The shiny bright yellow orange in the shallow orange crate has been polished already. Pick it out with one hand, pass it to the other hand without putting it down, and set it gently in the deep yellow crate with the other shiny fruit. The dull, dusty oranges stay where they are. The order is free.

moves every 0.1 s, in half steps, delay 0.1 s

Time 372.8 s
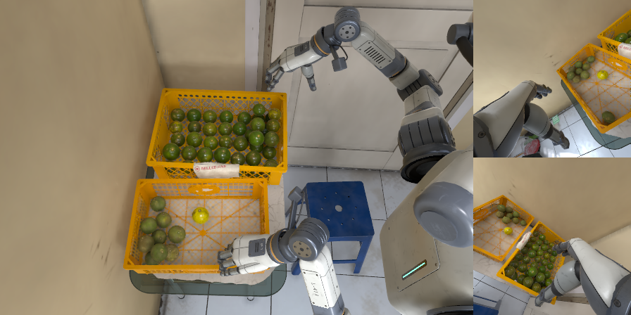C559 R534683418500600501400500507096t515488623i521606624m504606625r487607622l472604602e611672403 L505707308500600500600500492096t515512623i521394624m504394625r487393622l472396602e552704262

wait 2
Li501500500r500511501l500502501
Li502500500m501500500r500542494l502524507
Lm502500500r502564467l506554496
Li502500500r503552448l507562468
Lr502525456l504538454
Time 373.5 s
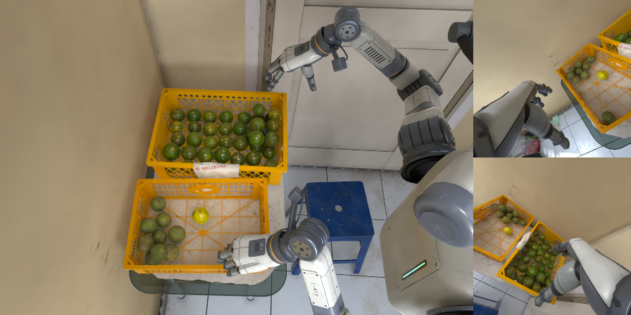C559 R534683418500600501400500507096t515488623i521606624m504606625r487607622l472604602e611672403 L505707308500600500600500492096t515512623i523395624m505394625r488436614l474422609e552704262

Ll502512462
Lr500500495l500500484
Lt500499500i500501500m500501500r500499495l501500494
R494490492499498502500 L490498512503500500500t500495501i500508501m500505500e487494500
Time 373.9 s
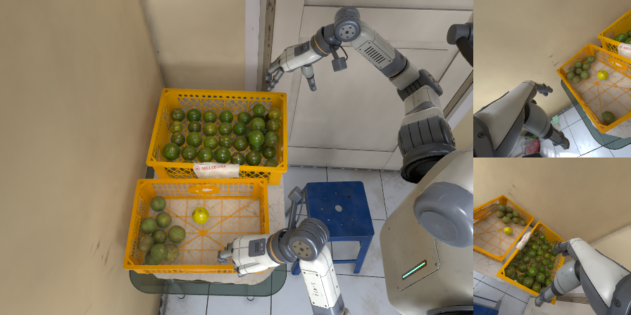C559 R534683418500600501400500507096t515488623i521606624m504606625r487607622l472604602e611672403 L505707308500600500600500492096t515512623i524395624m506394625r490461570l479461562e552704262

R481472479498496506500 L476494532506500499500e466482500
R468452466497492510500 L461490551512500502500t500493501m500505500e451470503
R460440454494488516500 L448486566519500502500t500497501i500501500m501500500e444462506
R455434450491486521500 L445484574523502501500t500488502i500505501m500505500r500500498e444458506
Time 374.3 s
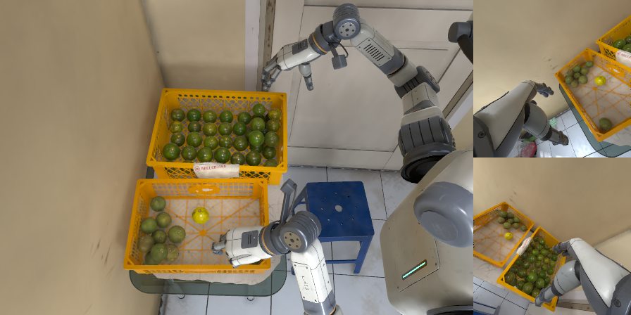C559 R530677414496600499400496503096t515488623i521606624m504606625r487607622l472604602e609670405 L500706315500600504600500492091t515507624i524403625m506399625r490460567l479461559e545700263

R454430449489482522500 L441484578527502502500t500499500i500501500m500501500r500500499e447456505
R455430450490480525500 L441484578529500503500t500490501i500505501m500506500r500499498l500499499e451454503
R457434452488482527500 L442486577529500503500t500482500i499508501m500509500r500500497l500500498e456452503
R457432449488482527500 L441484578529500503500t500504499i500497500m500501500r500500501l500500501e458448507
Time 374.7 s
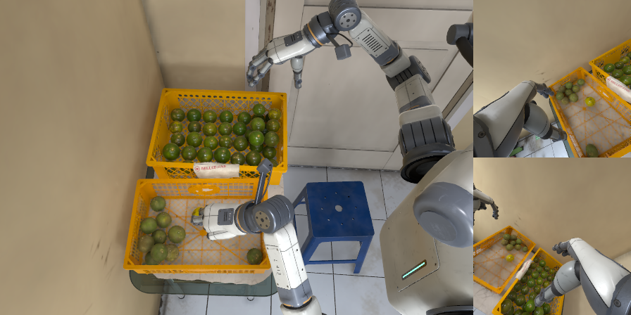C559 R520662403480598491402480491096t515488623i521606624m504606625r487607622l472604602e602665408 L488703332499598522600502492082t515500625i524405626m506402625r490460565l479461559e534691264

R455434450490482525500 L442486577529500503500e460446514
R456436453492484522500 L445486574524502502500m500495500r500500502e467446522
R462442458493488518500 L451486569519502502500i500498499e475446531
R468450463494490513500 L459488559513500503500e482448534
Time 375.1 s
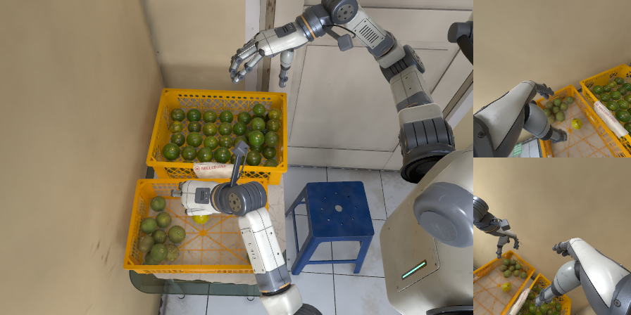C559 R510648391465592481410462481096t515488623i521606624m504606625r487607622l472604602e597659411 L475700349499592540600505492084t515502625i524403626m506403625r490460566l479461560e525679267

R474462471495494509500 L468490546509500502500e486454533
R483478483 L479494529e494470523
R494492492
R500498500499498502500
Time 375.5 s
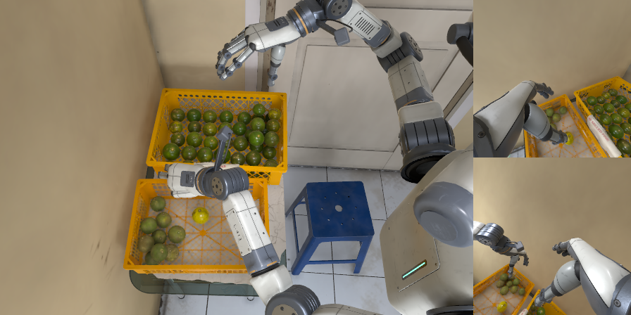C559 R504639385460588476414455478096t515488623i521606624m504606625r487607622l472604602e594651413 L467698359498589546600506492086t515504624i524403625m506403625r490460566l479461560e522669274

R502500501 L500500500
hold
hold
R500502500 L502502501
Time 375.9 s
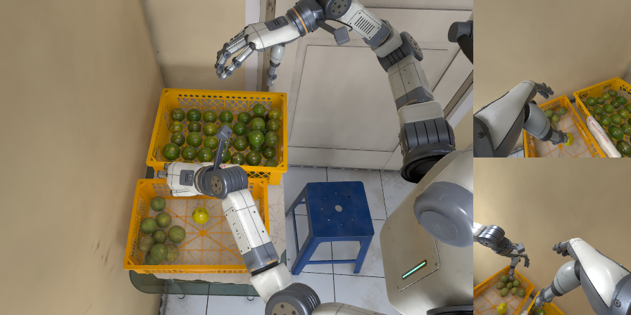C559 R504639385459588475414454477096t515488623i521606624m504606625r487607622l472604602e594652413 L467698359498589546599507492086t515504624i524403625m506403625r490460566l479461560e522669274

R500510500e500508500 L502508501e500508500
R500518500e500518500 L500518500e498518499
R500526500e500528500 L500526500e498528499
R500534500e500534500 L500532500e500534500
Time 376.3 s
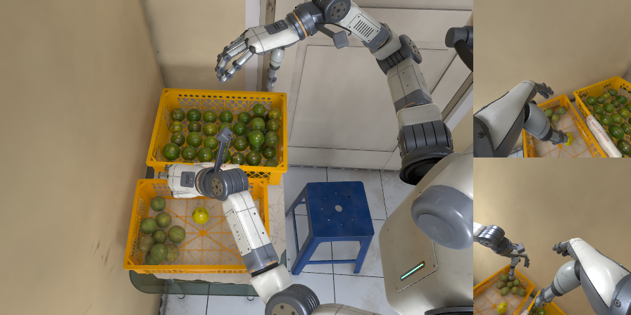C559 R504642385459588476414454477096t515488623i521606624m504606625r487607622l472604602e594654413 L467701359498589546599507492086t515504624i524403625m506403625r490460566l479461560e522671274

R500542500e500540500 L500540500e500540500
R500548500e501546498 L500550500e502546501
R500550500e501548498 L500552500e503546500
R500542500e501542498 L500542500e500540500
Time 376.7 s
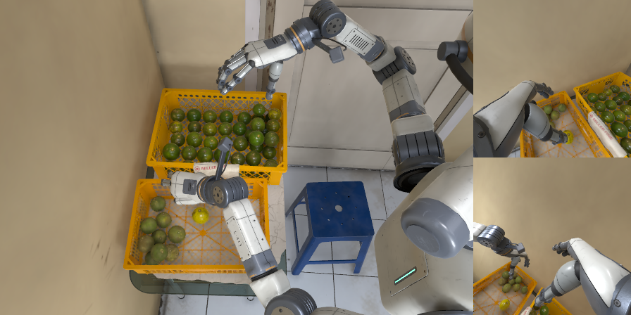C559 R504650385460588476414454477096t515488623i521606624m504606625r487607622l472604602e594662412 L467709359498589546599507492086t515504624i524403625m506403625r490460566l479461560e522680274

R500540500e500540500 L500540500e500540500
R500538500e500540500 L498538499e500540500
R500540500e500540500 L500540500e500538500
R500538500e500538500 L500538500e500538500
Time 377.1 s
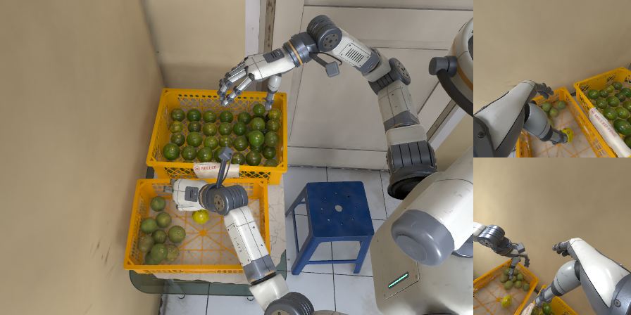C559 R504660385459588476414454477096t515488623i521606624m504606625r487607622l472604602e594672412 L467720359498589546599507492086t515504624i524403625m506403625r490460566l479461560e523689274

R500540500e500538500 L500540500e500540500
R500540500e500540500 L500540500e500540500
R500538500e500538500 L500538500e500538500
R500538500e500538500 L500536500e500538500
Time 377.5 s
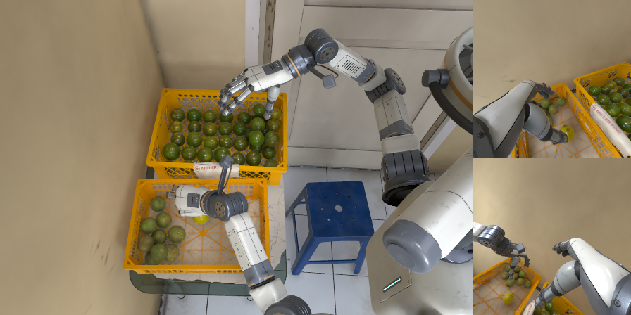C559 R504669385459588476414454477096t515488623i521606624m504606625r487607622l472604602e594680412 L467728359498589546599507492086t515504624i524403625m506403625r490460566l479461560e523697274

R500536500e500536500 L500536500e500538500
R500536500e500538500 L500538500e500538500
R500538500e500538500 L500538500e500538500
R500538500e500538500 L500538500e500538500
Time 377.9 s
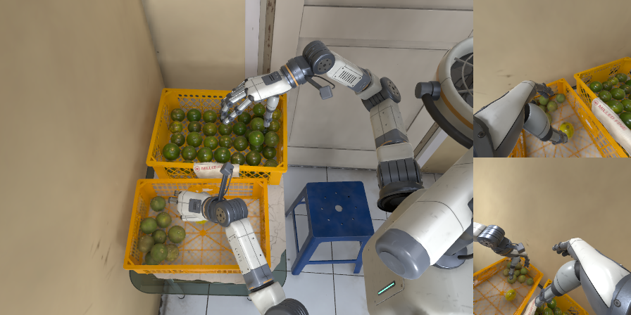C559 R504677385459588476414454477096t515488623i521606624m504606625r487607622l472604602e594689412 L467737359498589546599507492086t515504624i524403625m506403625r490460566l479461560e523706274

R500540500e500540500 L500540500e500538500
R500538500e500538500 L500538500e500538500
R500536500e500536500 L500536500e500538500
R500538500e500538500 L500538500e500538500
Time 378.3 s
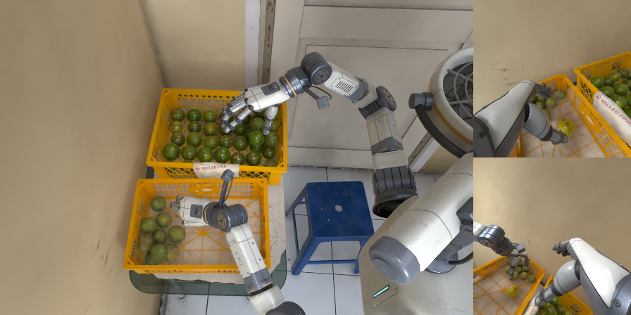C559 R504686385459588476414454477096t515488623i521606624m504606625r487607622l472604602e594697412 L467745359498589546599507492086t515504624i524403625m506403625r490460566l479461560e523714274

R500538500e500538500 L500536500e500538500
R500536500e500536500 L500536500e500536500
R500536500e500536500 L500536500e500536500
R500538500e500538500 L500538500e500538500
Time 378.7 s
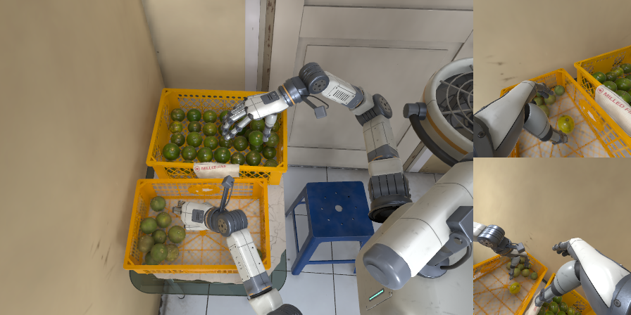C559 R504694385459588476414454477096t515488623i521606624m504606625r487607622l472604602e594705412 L467753359498589546599507492086t515504624i524403625m506403625r490460566l479461560e523723274

R500538500e500538500 L500538500e500538500
R500536500e500538500 L500538500e500538500
R500536500e500538500 L500538500e500538500
R500536500e500536500 L500536500e498536499
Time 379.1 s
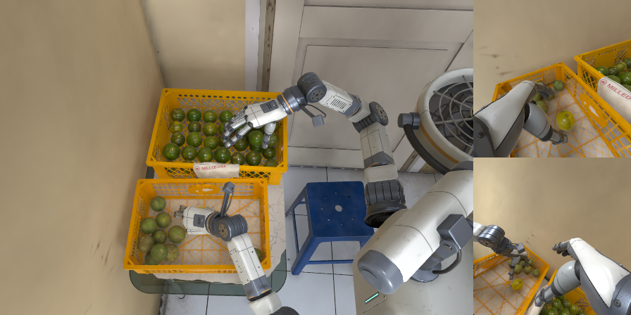C559 R504702385459588476414454477096t515488623i521606624m504606625r487607622l472604602e594714412 L467762359498589546599507492086t515504624i524403625m506403625r490460566l479461560e523731274

R500530500e497534500 L500530500e497534500
R500522500e496526502 L500522500e497530500
R500514500e497514500 L500512500
hold
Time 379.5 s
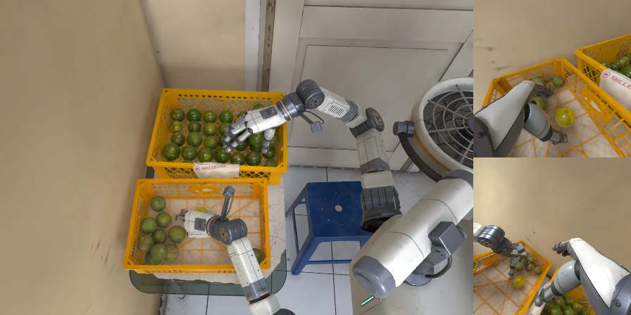C559 R504708385459588475414454477096t515488623i521606624m504606625r487607622l472604602e594721413 L467768359498589546599507492086t515504624i524403625m506403625r490460566l479461560e522738274

R500502500 L500502500
hold
hold
hold
L498530512t500495500i500505500m500505500e501498508
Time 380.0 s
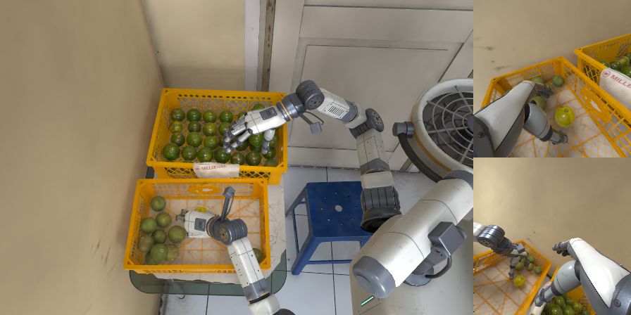C559 R504709385459588476414454477096t515488623i521606624m504606625r487607622l472604602e594722413 L467768359498589546599507492086t515504624i524403625m506403625r490460566l479461560e522739274

L498558524500498500500e503494518
L497566529t500495500i500505500m500505500e506492528
L497558526t500495500i500505500m500505500e510492532
L498546522t500495500i500505500m500505500e511494530
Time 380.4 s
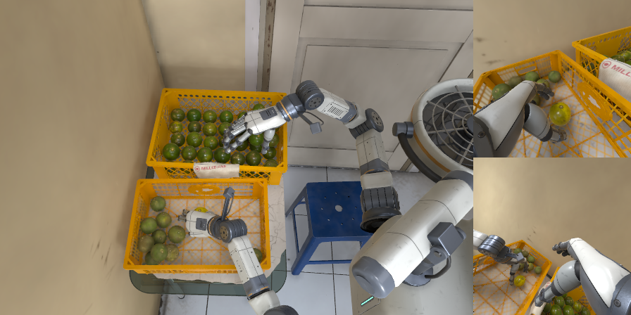C559 R504709385459588476414454477096t515488623i521606624m504606625r487607622l472604602e594722413 L467778363497589546600507493077t515499624i524408625m506407625r490460566l479461560e523738278

L499528514t500495500i500505500m500505500e509496520
L501514506t500495500i500505500m500505500e504498511
Lt500495500i500505500m500505500
Lt500495500i500505500m500505500
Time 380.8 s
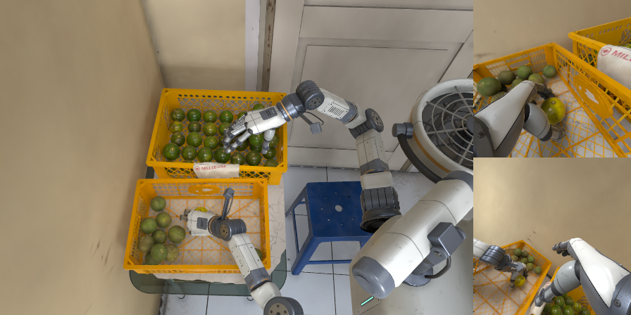C559 R504709385459588476414454477096t515488623i521606624m504606625r487607622l472604602e594722413 L467785367497589546600507493065t515493624i524414625m506413625r490460566l479461560e525737282

L500500500t500496500i500505500m500505500
Lt500496500i500505500m500505500
Lt500496500i500505500m500505500
Lt500496500i500505500m500505500
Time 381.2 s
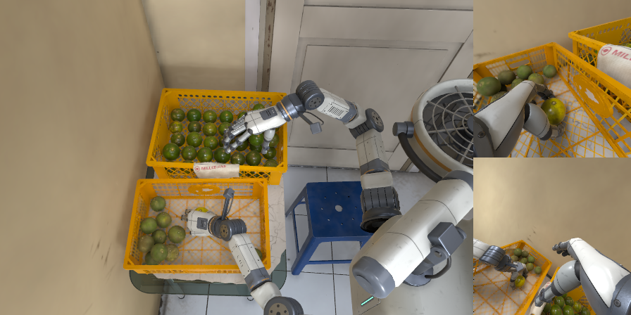C559 R504709385459588476414454477096t515488623i521606624m504606625r487607622l472604602e594722413 L467785367497589546600507493054t515488624i524420625m506419625r490460566l479461560e525737282

Lt500499500i500501500m500501500
Ri501500500m501500500r500484501l500495502 Lt500495500i500501500m500501499r500500499l500500499
Ri502500500r500456492l502471507 Lr500500497l501500497
Rm502500500r502438465l506442491 Li500502500m500502500
Ri502500500r503452448l507441463 Lm500503500r500500497l501500497
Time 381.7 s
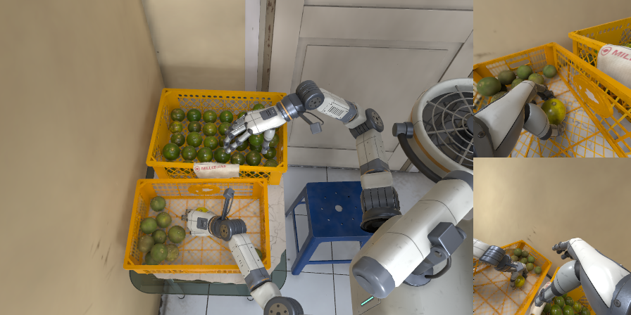C559 R504709385459588476414454477096t515488623i522605624m505606625r487588622l472595606e594722413 L467785367497589546600507493051t515487625i524422625m506421625r490460565l479461559e525737282

Rr503478457l505466455 Lr500499498l500499498
Rl501493468 Lr500499498
Rr500500495l500501489 Ll500499499
Rr500500496l501500495 Lr500499499
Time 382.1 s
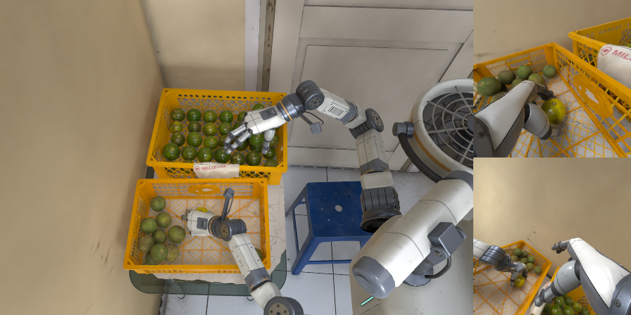C559 R504709385459588476414454477096t515488623i524605624m506606625r490540570l479539565e594722413 L467785367497589546600507493051t515487625i524422625m506421626r490459562l479460556e525737282

R497504497500500503500t500505501i500492501m500495500 L500490497501500498500t501492499i499504499m500504499
R491510492498496506500l500500497 L500468484505502497500t501491499m500505499r500499498l500499498e477484468
R486516486495492509500m500495500 L500446474512504492500t501490499i499505500r500500497e464464440
R481520482494490513500t500505500m500495500 L503432468520506485500m500505499r500500497l500499498e463458425
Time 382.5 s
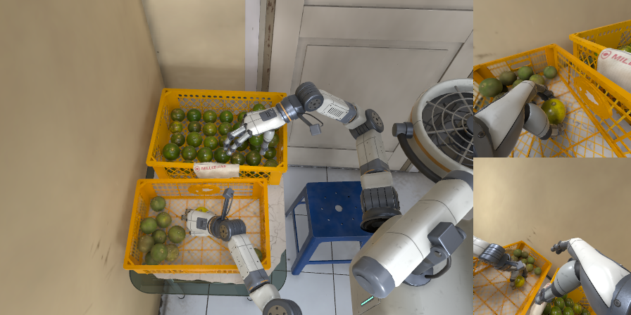C559 R504709384458587475415453477096t515490624i524601625m506604625r490540567l479539561e594723412 L467783366498588547600506493049t515486624i524422625m506421625r490459561l479460555e523735279

R480520483493490518500t500506501i500498500m500498500r500501499 L506428471526508480500i500505500r500499497l500499498e470466429
R481522485493488521500t500503500i499500500m500498500 L507432472531510479500l500499498e478480435
R485520487493488518500i500501500m500499500 L508438481531512479500e489492447
R485518487493488518500t500499500i500501500 L509440486531510479500
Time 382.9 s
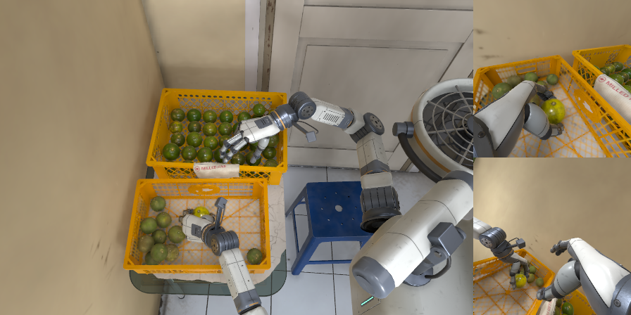C559 R499713380451581468423443473086t515497624i524596625m506599625r491540566l479539560e595727412 L468768360510579560599496489048t515486624i524423626m506422625r490458557l478458552e516728264

R485518487493488518500r500500501 L512442489531510479500
R485518487493488518500 L514444493529510480500
R485518487493488518500 L514444499529510480500
R482520488493488518500e493516496 L517444504529510477500
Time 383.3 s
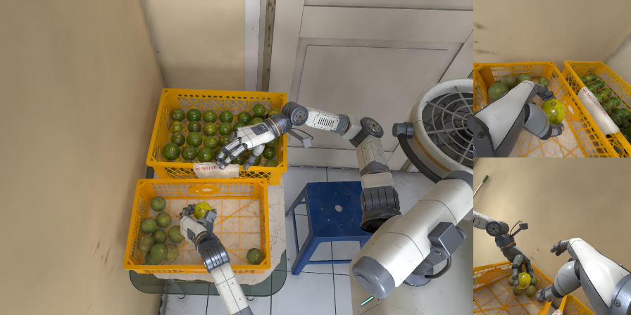C559 R495717376444571458436430468087t515496624i524597625m506598625r491541566l479539559e595731411 L471753358528558576596483478048t515486624i524423626m506422625r490458557l478458551e516729257

R480520486493488518500e487516497 L521444509528510479500
R481520485494488516500 L523444513526508480500
R481520485496490515500 L524448518524506483500
R485518487495492512500 L523454519517506488500
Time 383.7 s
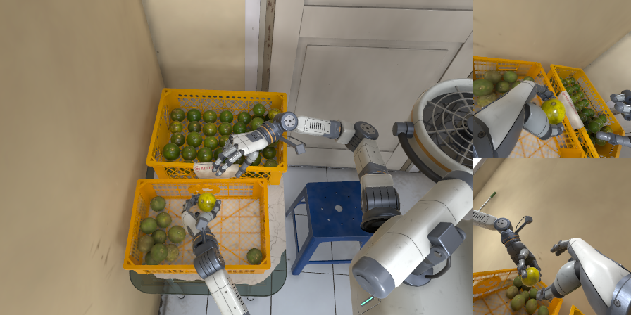C559 R491721373440561448448421466087t515496625i524597625m506598625r491541566l479539559e593735410 L476740360540536584591474467048t515486624i524423626m506422625r490458557l478458551e516731256

R489514488496494507500 L519466515512504492500
L509484508
R498502499
L500500500
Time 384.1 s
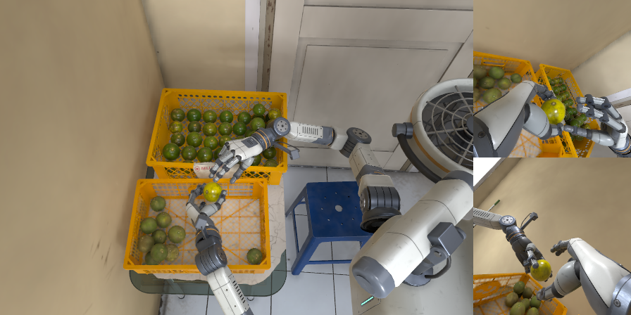C559 R488724370439556444455417466087t515496625i524597625m506598625r491541566l479539559e589740408 L479732363544525586588472462048t515486624i524423626m506422625r490458557l478458551e516732257

hold
R495504493t500504500i500495500m500495500
R481514482
R472520474t500504500i500495500m500495500e479496501
R470522473t500504500i500495500m500495500e477500499
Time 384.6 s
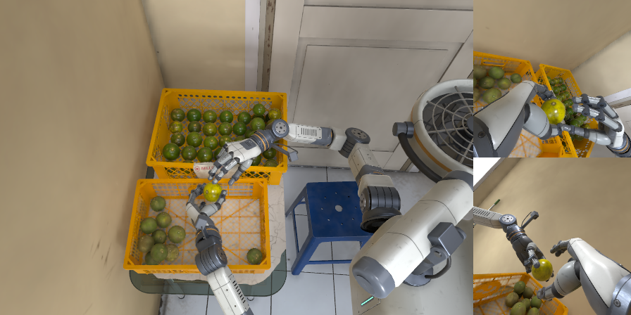C559 R486725368439556444455417466080t515499625i524594625m506594625r491541566l479539559e588740408 L479732363544525586588472462048t515486624i524423626m506422625r490458557l478458551e516732257

R475520474t500504500i500495500m500495500
R480518481t500504500i500495500m500495500
R487512487t500504500i500495500m500495500
R492506494t500504500i500495500m500495500
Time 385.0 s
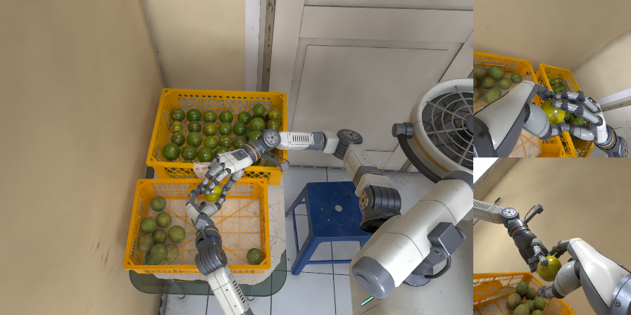C559 R481729363439556444455417466071t515503625i524588625m506589625r491541566l479539559e583741407 L479733363544525586588472462048t515486624i524423626m506422625r490458557l478458551e516732257

R497504497t500504500i500495500m500495500
Rt500504500i500495500m500495500
Rt500504500i500495500m500495500
Rt500504500i501500500m500495500
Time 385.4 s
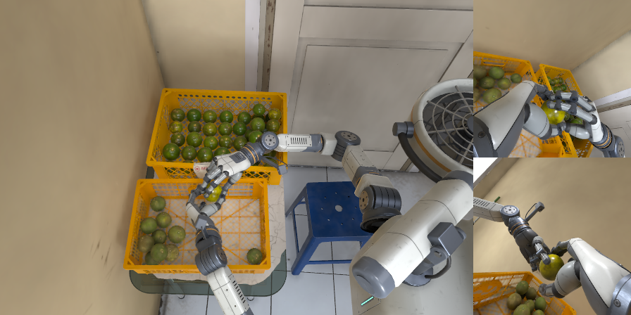C559 R480731362439556444455417466059t515508625i524582625m506583625r491541566l479539559e582742407 L479732363544525586588472462048t515486624i524423626m506422625r490458557l478458551e516732257

R500500500t500504500i500501500m501495500
Rt500504500m501500500
Rt500504500m500501500
Rt500504500
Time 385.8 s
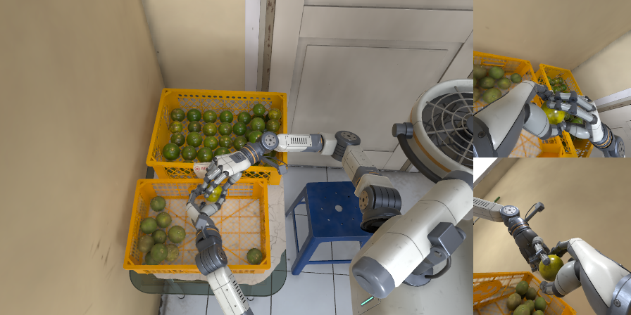C559 R480731362439556444455417466053t515514625i524582625m507581626r491541566l479539559e582742407 L480732363544525586588472462048t515486624i524423626m506422625r490458557l478458551e516732257

Rt500504500
Rt500504500
Rt500504500
Rt500502500i500498500m500498500r499500499
Rt500506499i500496500m500495499r499500498l500501499
Rt500510498i500494499m500493498r500500497l501500497
Rr500500497l501500497 Lt500493499i500503499m500504499
R500498500i499495500m500493499r500500497l501501497 Lt500498500i500501500m500501500
R502496501m500494499r500500497l501500497 L498498499t500501500i500499500m500499500
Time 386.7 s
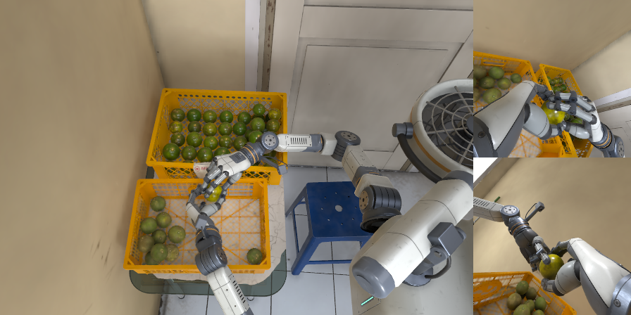C559 R480731362439556444455417466047t515518624i524580625m506580625r490540564l479539557e582742407 L480732363544525586588472462048t515486624i524424625m506422625r490458557l478458551e516732257

R508490512501500498500r500500497l500500498 L495496491t500503500i500496500m500496500
R516484531503502497500m500495499r500500497l500500498 L491494480t500505500i500495500m500495500
R520484555505506494500t500508499r500501497l500500498 L483490468t500515500i500482500m500484500r500501502l500502503
R519486575509510489500l500501498 L481484461t500519500i500480500m500481500r500502507l500501503e496490476
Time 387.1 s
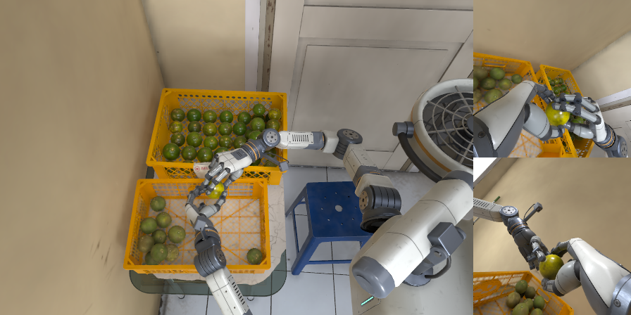C559 R481729365439557445454418466046t515518624i523580626m506579625r490540560l479540554e584740408 L478732361544525586588472463055t515490624i524420625m506419625r490458557l478458551e516732256

R513492591511516483500r500501498l500501498 L477480455t500514500l500501504e496486473
R508498594514520480500i500497500r500501498 L477478453r500501503
R502506595515520479500 L475478451t500499500r500500502l501502504
R498510594516522477500 L476476454t500499500r500500502
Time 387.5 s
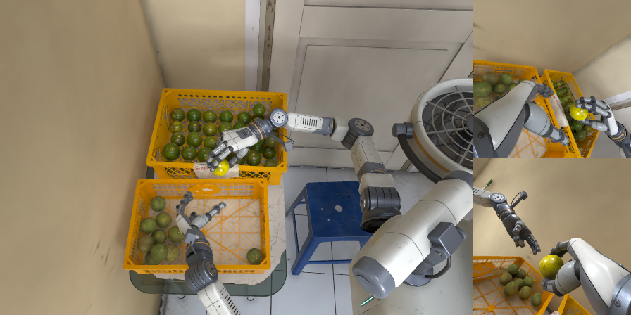C559 R484728384440568457441427466046t515518624i523580626m506579625r490541557l478541552e590730411 L474728352544525586588472463092t515507625i524400625m506400625r490460563l478459555e516729251

R496512587516522477500t501508499m500496499r499501499l500501499 L477474458l501501503
R495516581518522476500 L482476462r500500502
R494520580518522476500 L486480470l500500501
R491522578516522477500 L488486480
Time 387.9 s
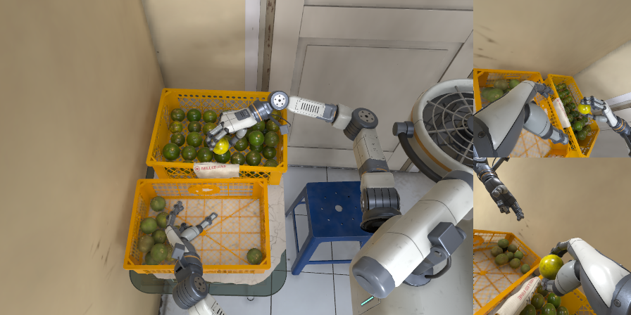C559 R484731404448582475424443469046t515518624i523580626m506579625r490542556l478541551e589720413 L469722342544525586588472463091t515506625i524400625m506400625r490460565l479461559e515727247

R489524579516524477500 L493492489
R491528578518522476500e469434493
R489536579518522476500e460444488
R489542579518522478500 L500500500
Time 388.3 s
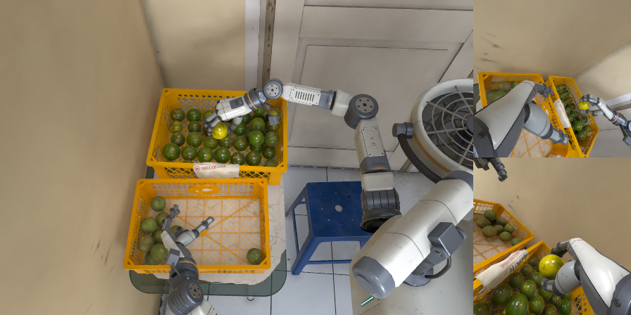C559 R482737422461592494411461477046t516518624i523580626m506579625r490543556l478542551e585705412 L467720339544525586588472463091t515506625i524400625m506400625r490460566l479461559e515726246

R488546581518522478500
R488556578515522479500
R491564565514518483500
R493566549511514486500
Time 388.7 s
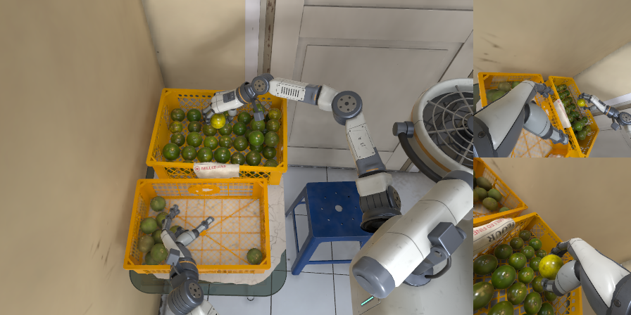C559 R480747440478597510403479489046t516518624i523580626m506579625r490543556l478542551e572698409 L467720339544525586588472463091t515506625i524400625m506400625r490460566l479461559e515726246

R496558530508508491500
R497546516504506495500
R502526507
R502508501
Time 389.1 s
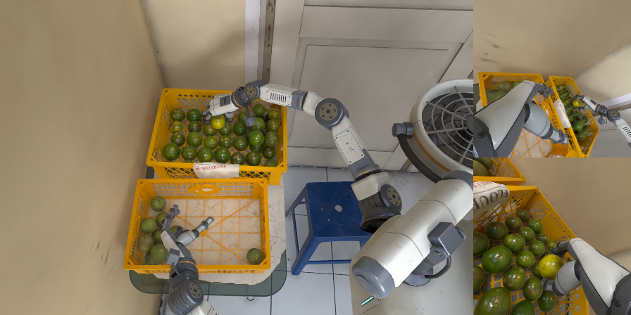C559 R479760447486598516401487495046t516518624i523580626m506579625r490543556l478542551e563702407 L467720339544525586588472463091t515506625i524400625m506400625r490460566l479461559e515726246

hold
hold
R498518499502500501500
R495534496
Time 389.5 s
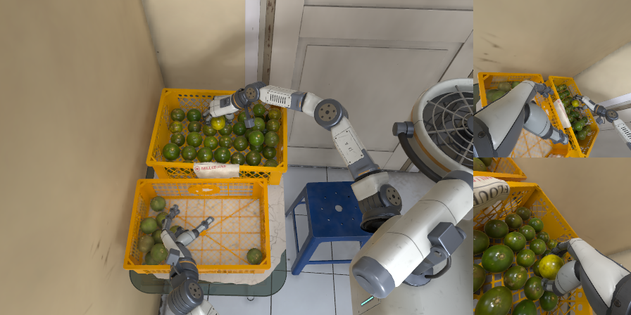C559 R479762447486598517401486496046t516518624i523580626m506579625r490543556l478542551e563703408 L467720339544525586588472463091t515506625i524400625m506400625r490460566l479461559e515726246

R495542496
R495536496
R498522499
R500506500
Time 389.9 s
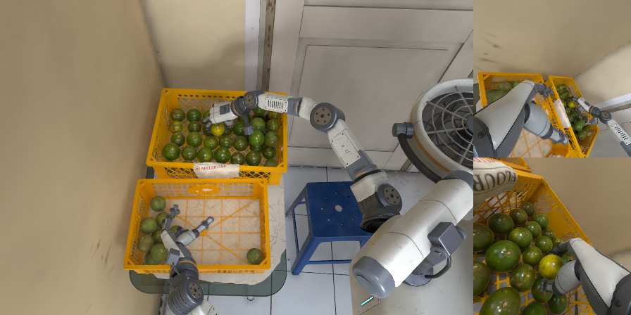C559 R478769447485597517401486495046t516518624i523580626m506579625r490543556l478542551e561706407 L467720339544525586588472463091t515506625i524400625m506400625r490460566l479461559e515726246

Rt499508499i500497499m500496500
hold
hold
R498508499506500499500
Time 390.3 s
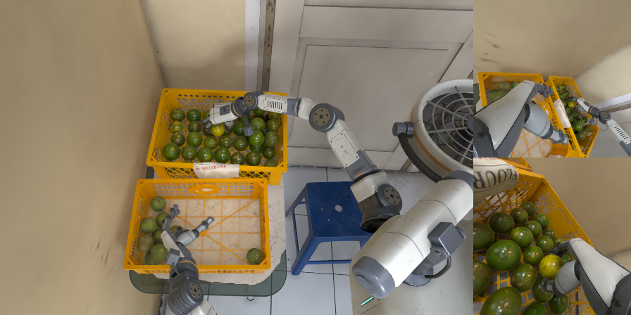C559 R478770447485597517401486495046t515518624i524580625m506579625r490543556l478542551e561706407 L467720339544525586588472463091t515506625i524400625m506400625r490460566l479461559e515726246

R498514499511500499500
R498514496511500499500
R498510499
R500506500503500500500
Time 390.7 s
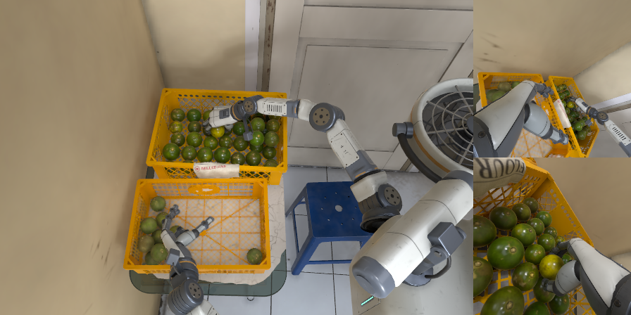C559 R477773446486596523401487495046t515518624i524580625m506580626r490543556l478542551e561705407 L467720339544525586588472463091t515506625i524400625m506400625r490460566l479461559e515726246

hold
hold
R500492500t501506499m500497499
R498484499t500502500i500499500m500499500
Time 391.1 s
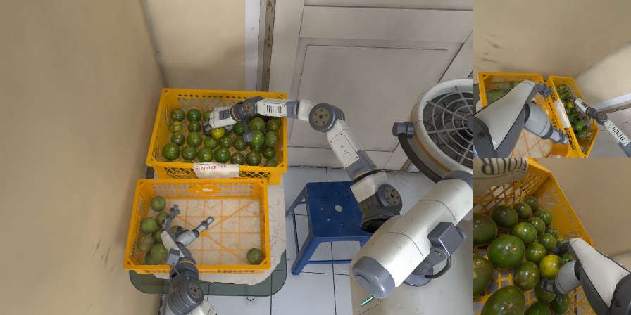C559 R477773447486596524401487495046t515518624i524580625m506580626r490543556l478542551e561705407 L467720339544525586588472463091t515506625i524400625m506400625r490460566l479461559e515726246

R498470499t500499500i500501500m500501500e510492503
R498456499t500497500i500503500m500503500e515486504
R501436498t500495500i500505500m500505500e519474502
R501418493t500481500i500517500m500516500r500500503l500499504e518462500
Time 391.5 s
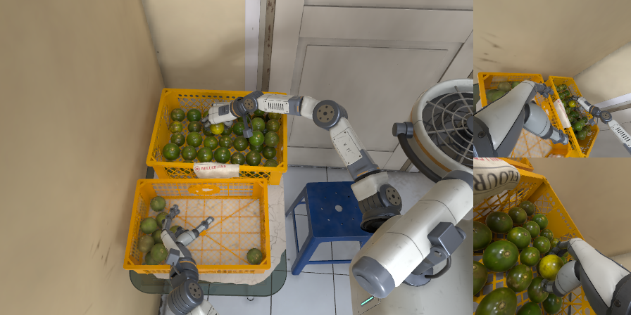C559 R477766446486596524401487495051t515516624i524582625m506582626r490543556l478542551e563703407 L467720339544525586588472463091t515506625i524400625m506400625r490460566l479461559e515726246

R505410491t500477499i500518500m500515500r500499504l500499503e521456497
R507410488t500484500i500510500r500498507l501498506e519454495
R510412485498498499500t500495500r500499504l501499503e522456492
R512414482r500501504l500500503e523458491
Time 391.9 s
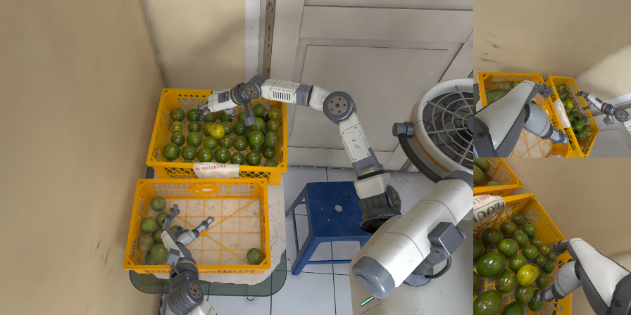C559 R479746444486596525401487495089t515494624i524599625m506597626r490541562l478540556e567694407 L467720339544525586588472463091t515506625i524400625m506400625r490460566l479461559e515726246

R512428482500500500500r500500502l500500502e523462491
R511448483r500500502e519472492
R509472489e511484496
Rr500499501l501500501
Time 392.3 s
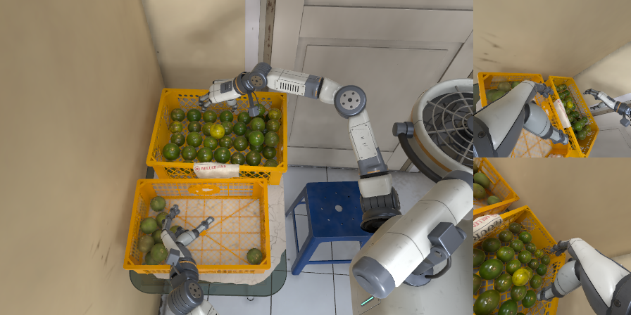C559 R482733441486596525401487495087t514496625i524598625m506597626r490541564l478540558e572686405 L467720339544525586588472463091t515506625i524400625m506400625r490460566l479461559e515726246

Rr500499501
hold
Rr500500501
hold
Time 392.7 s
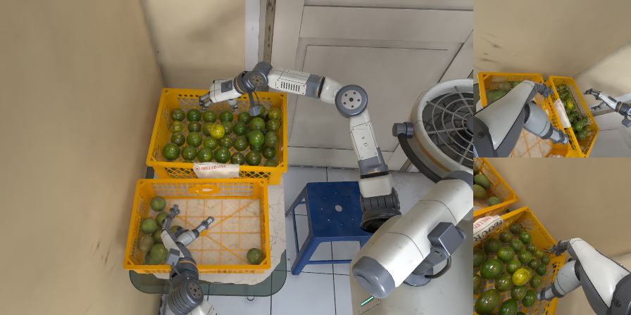C559 R482732441486596524401487495087t514496625i524598625m506597626r490540565l479540559e573685405 L467720339544525586588472463091t515506625i524400625m506400625r490460566l479461559e515726246

Rl500499501
hold
hold
hold
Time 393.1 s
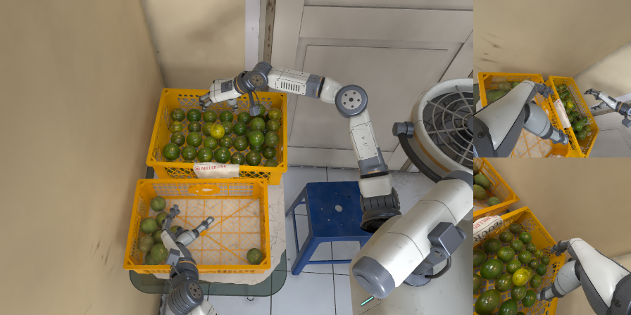C559 R482732441486596524401487495087t514496625i524598625m506597626r490540566l478539560e573685405 L467720339544525586588472463091t515506625i524400625m506400625r490460566l479461559e515726246

hold
hold
hold
hold
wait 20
done
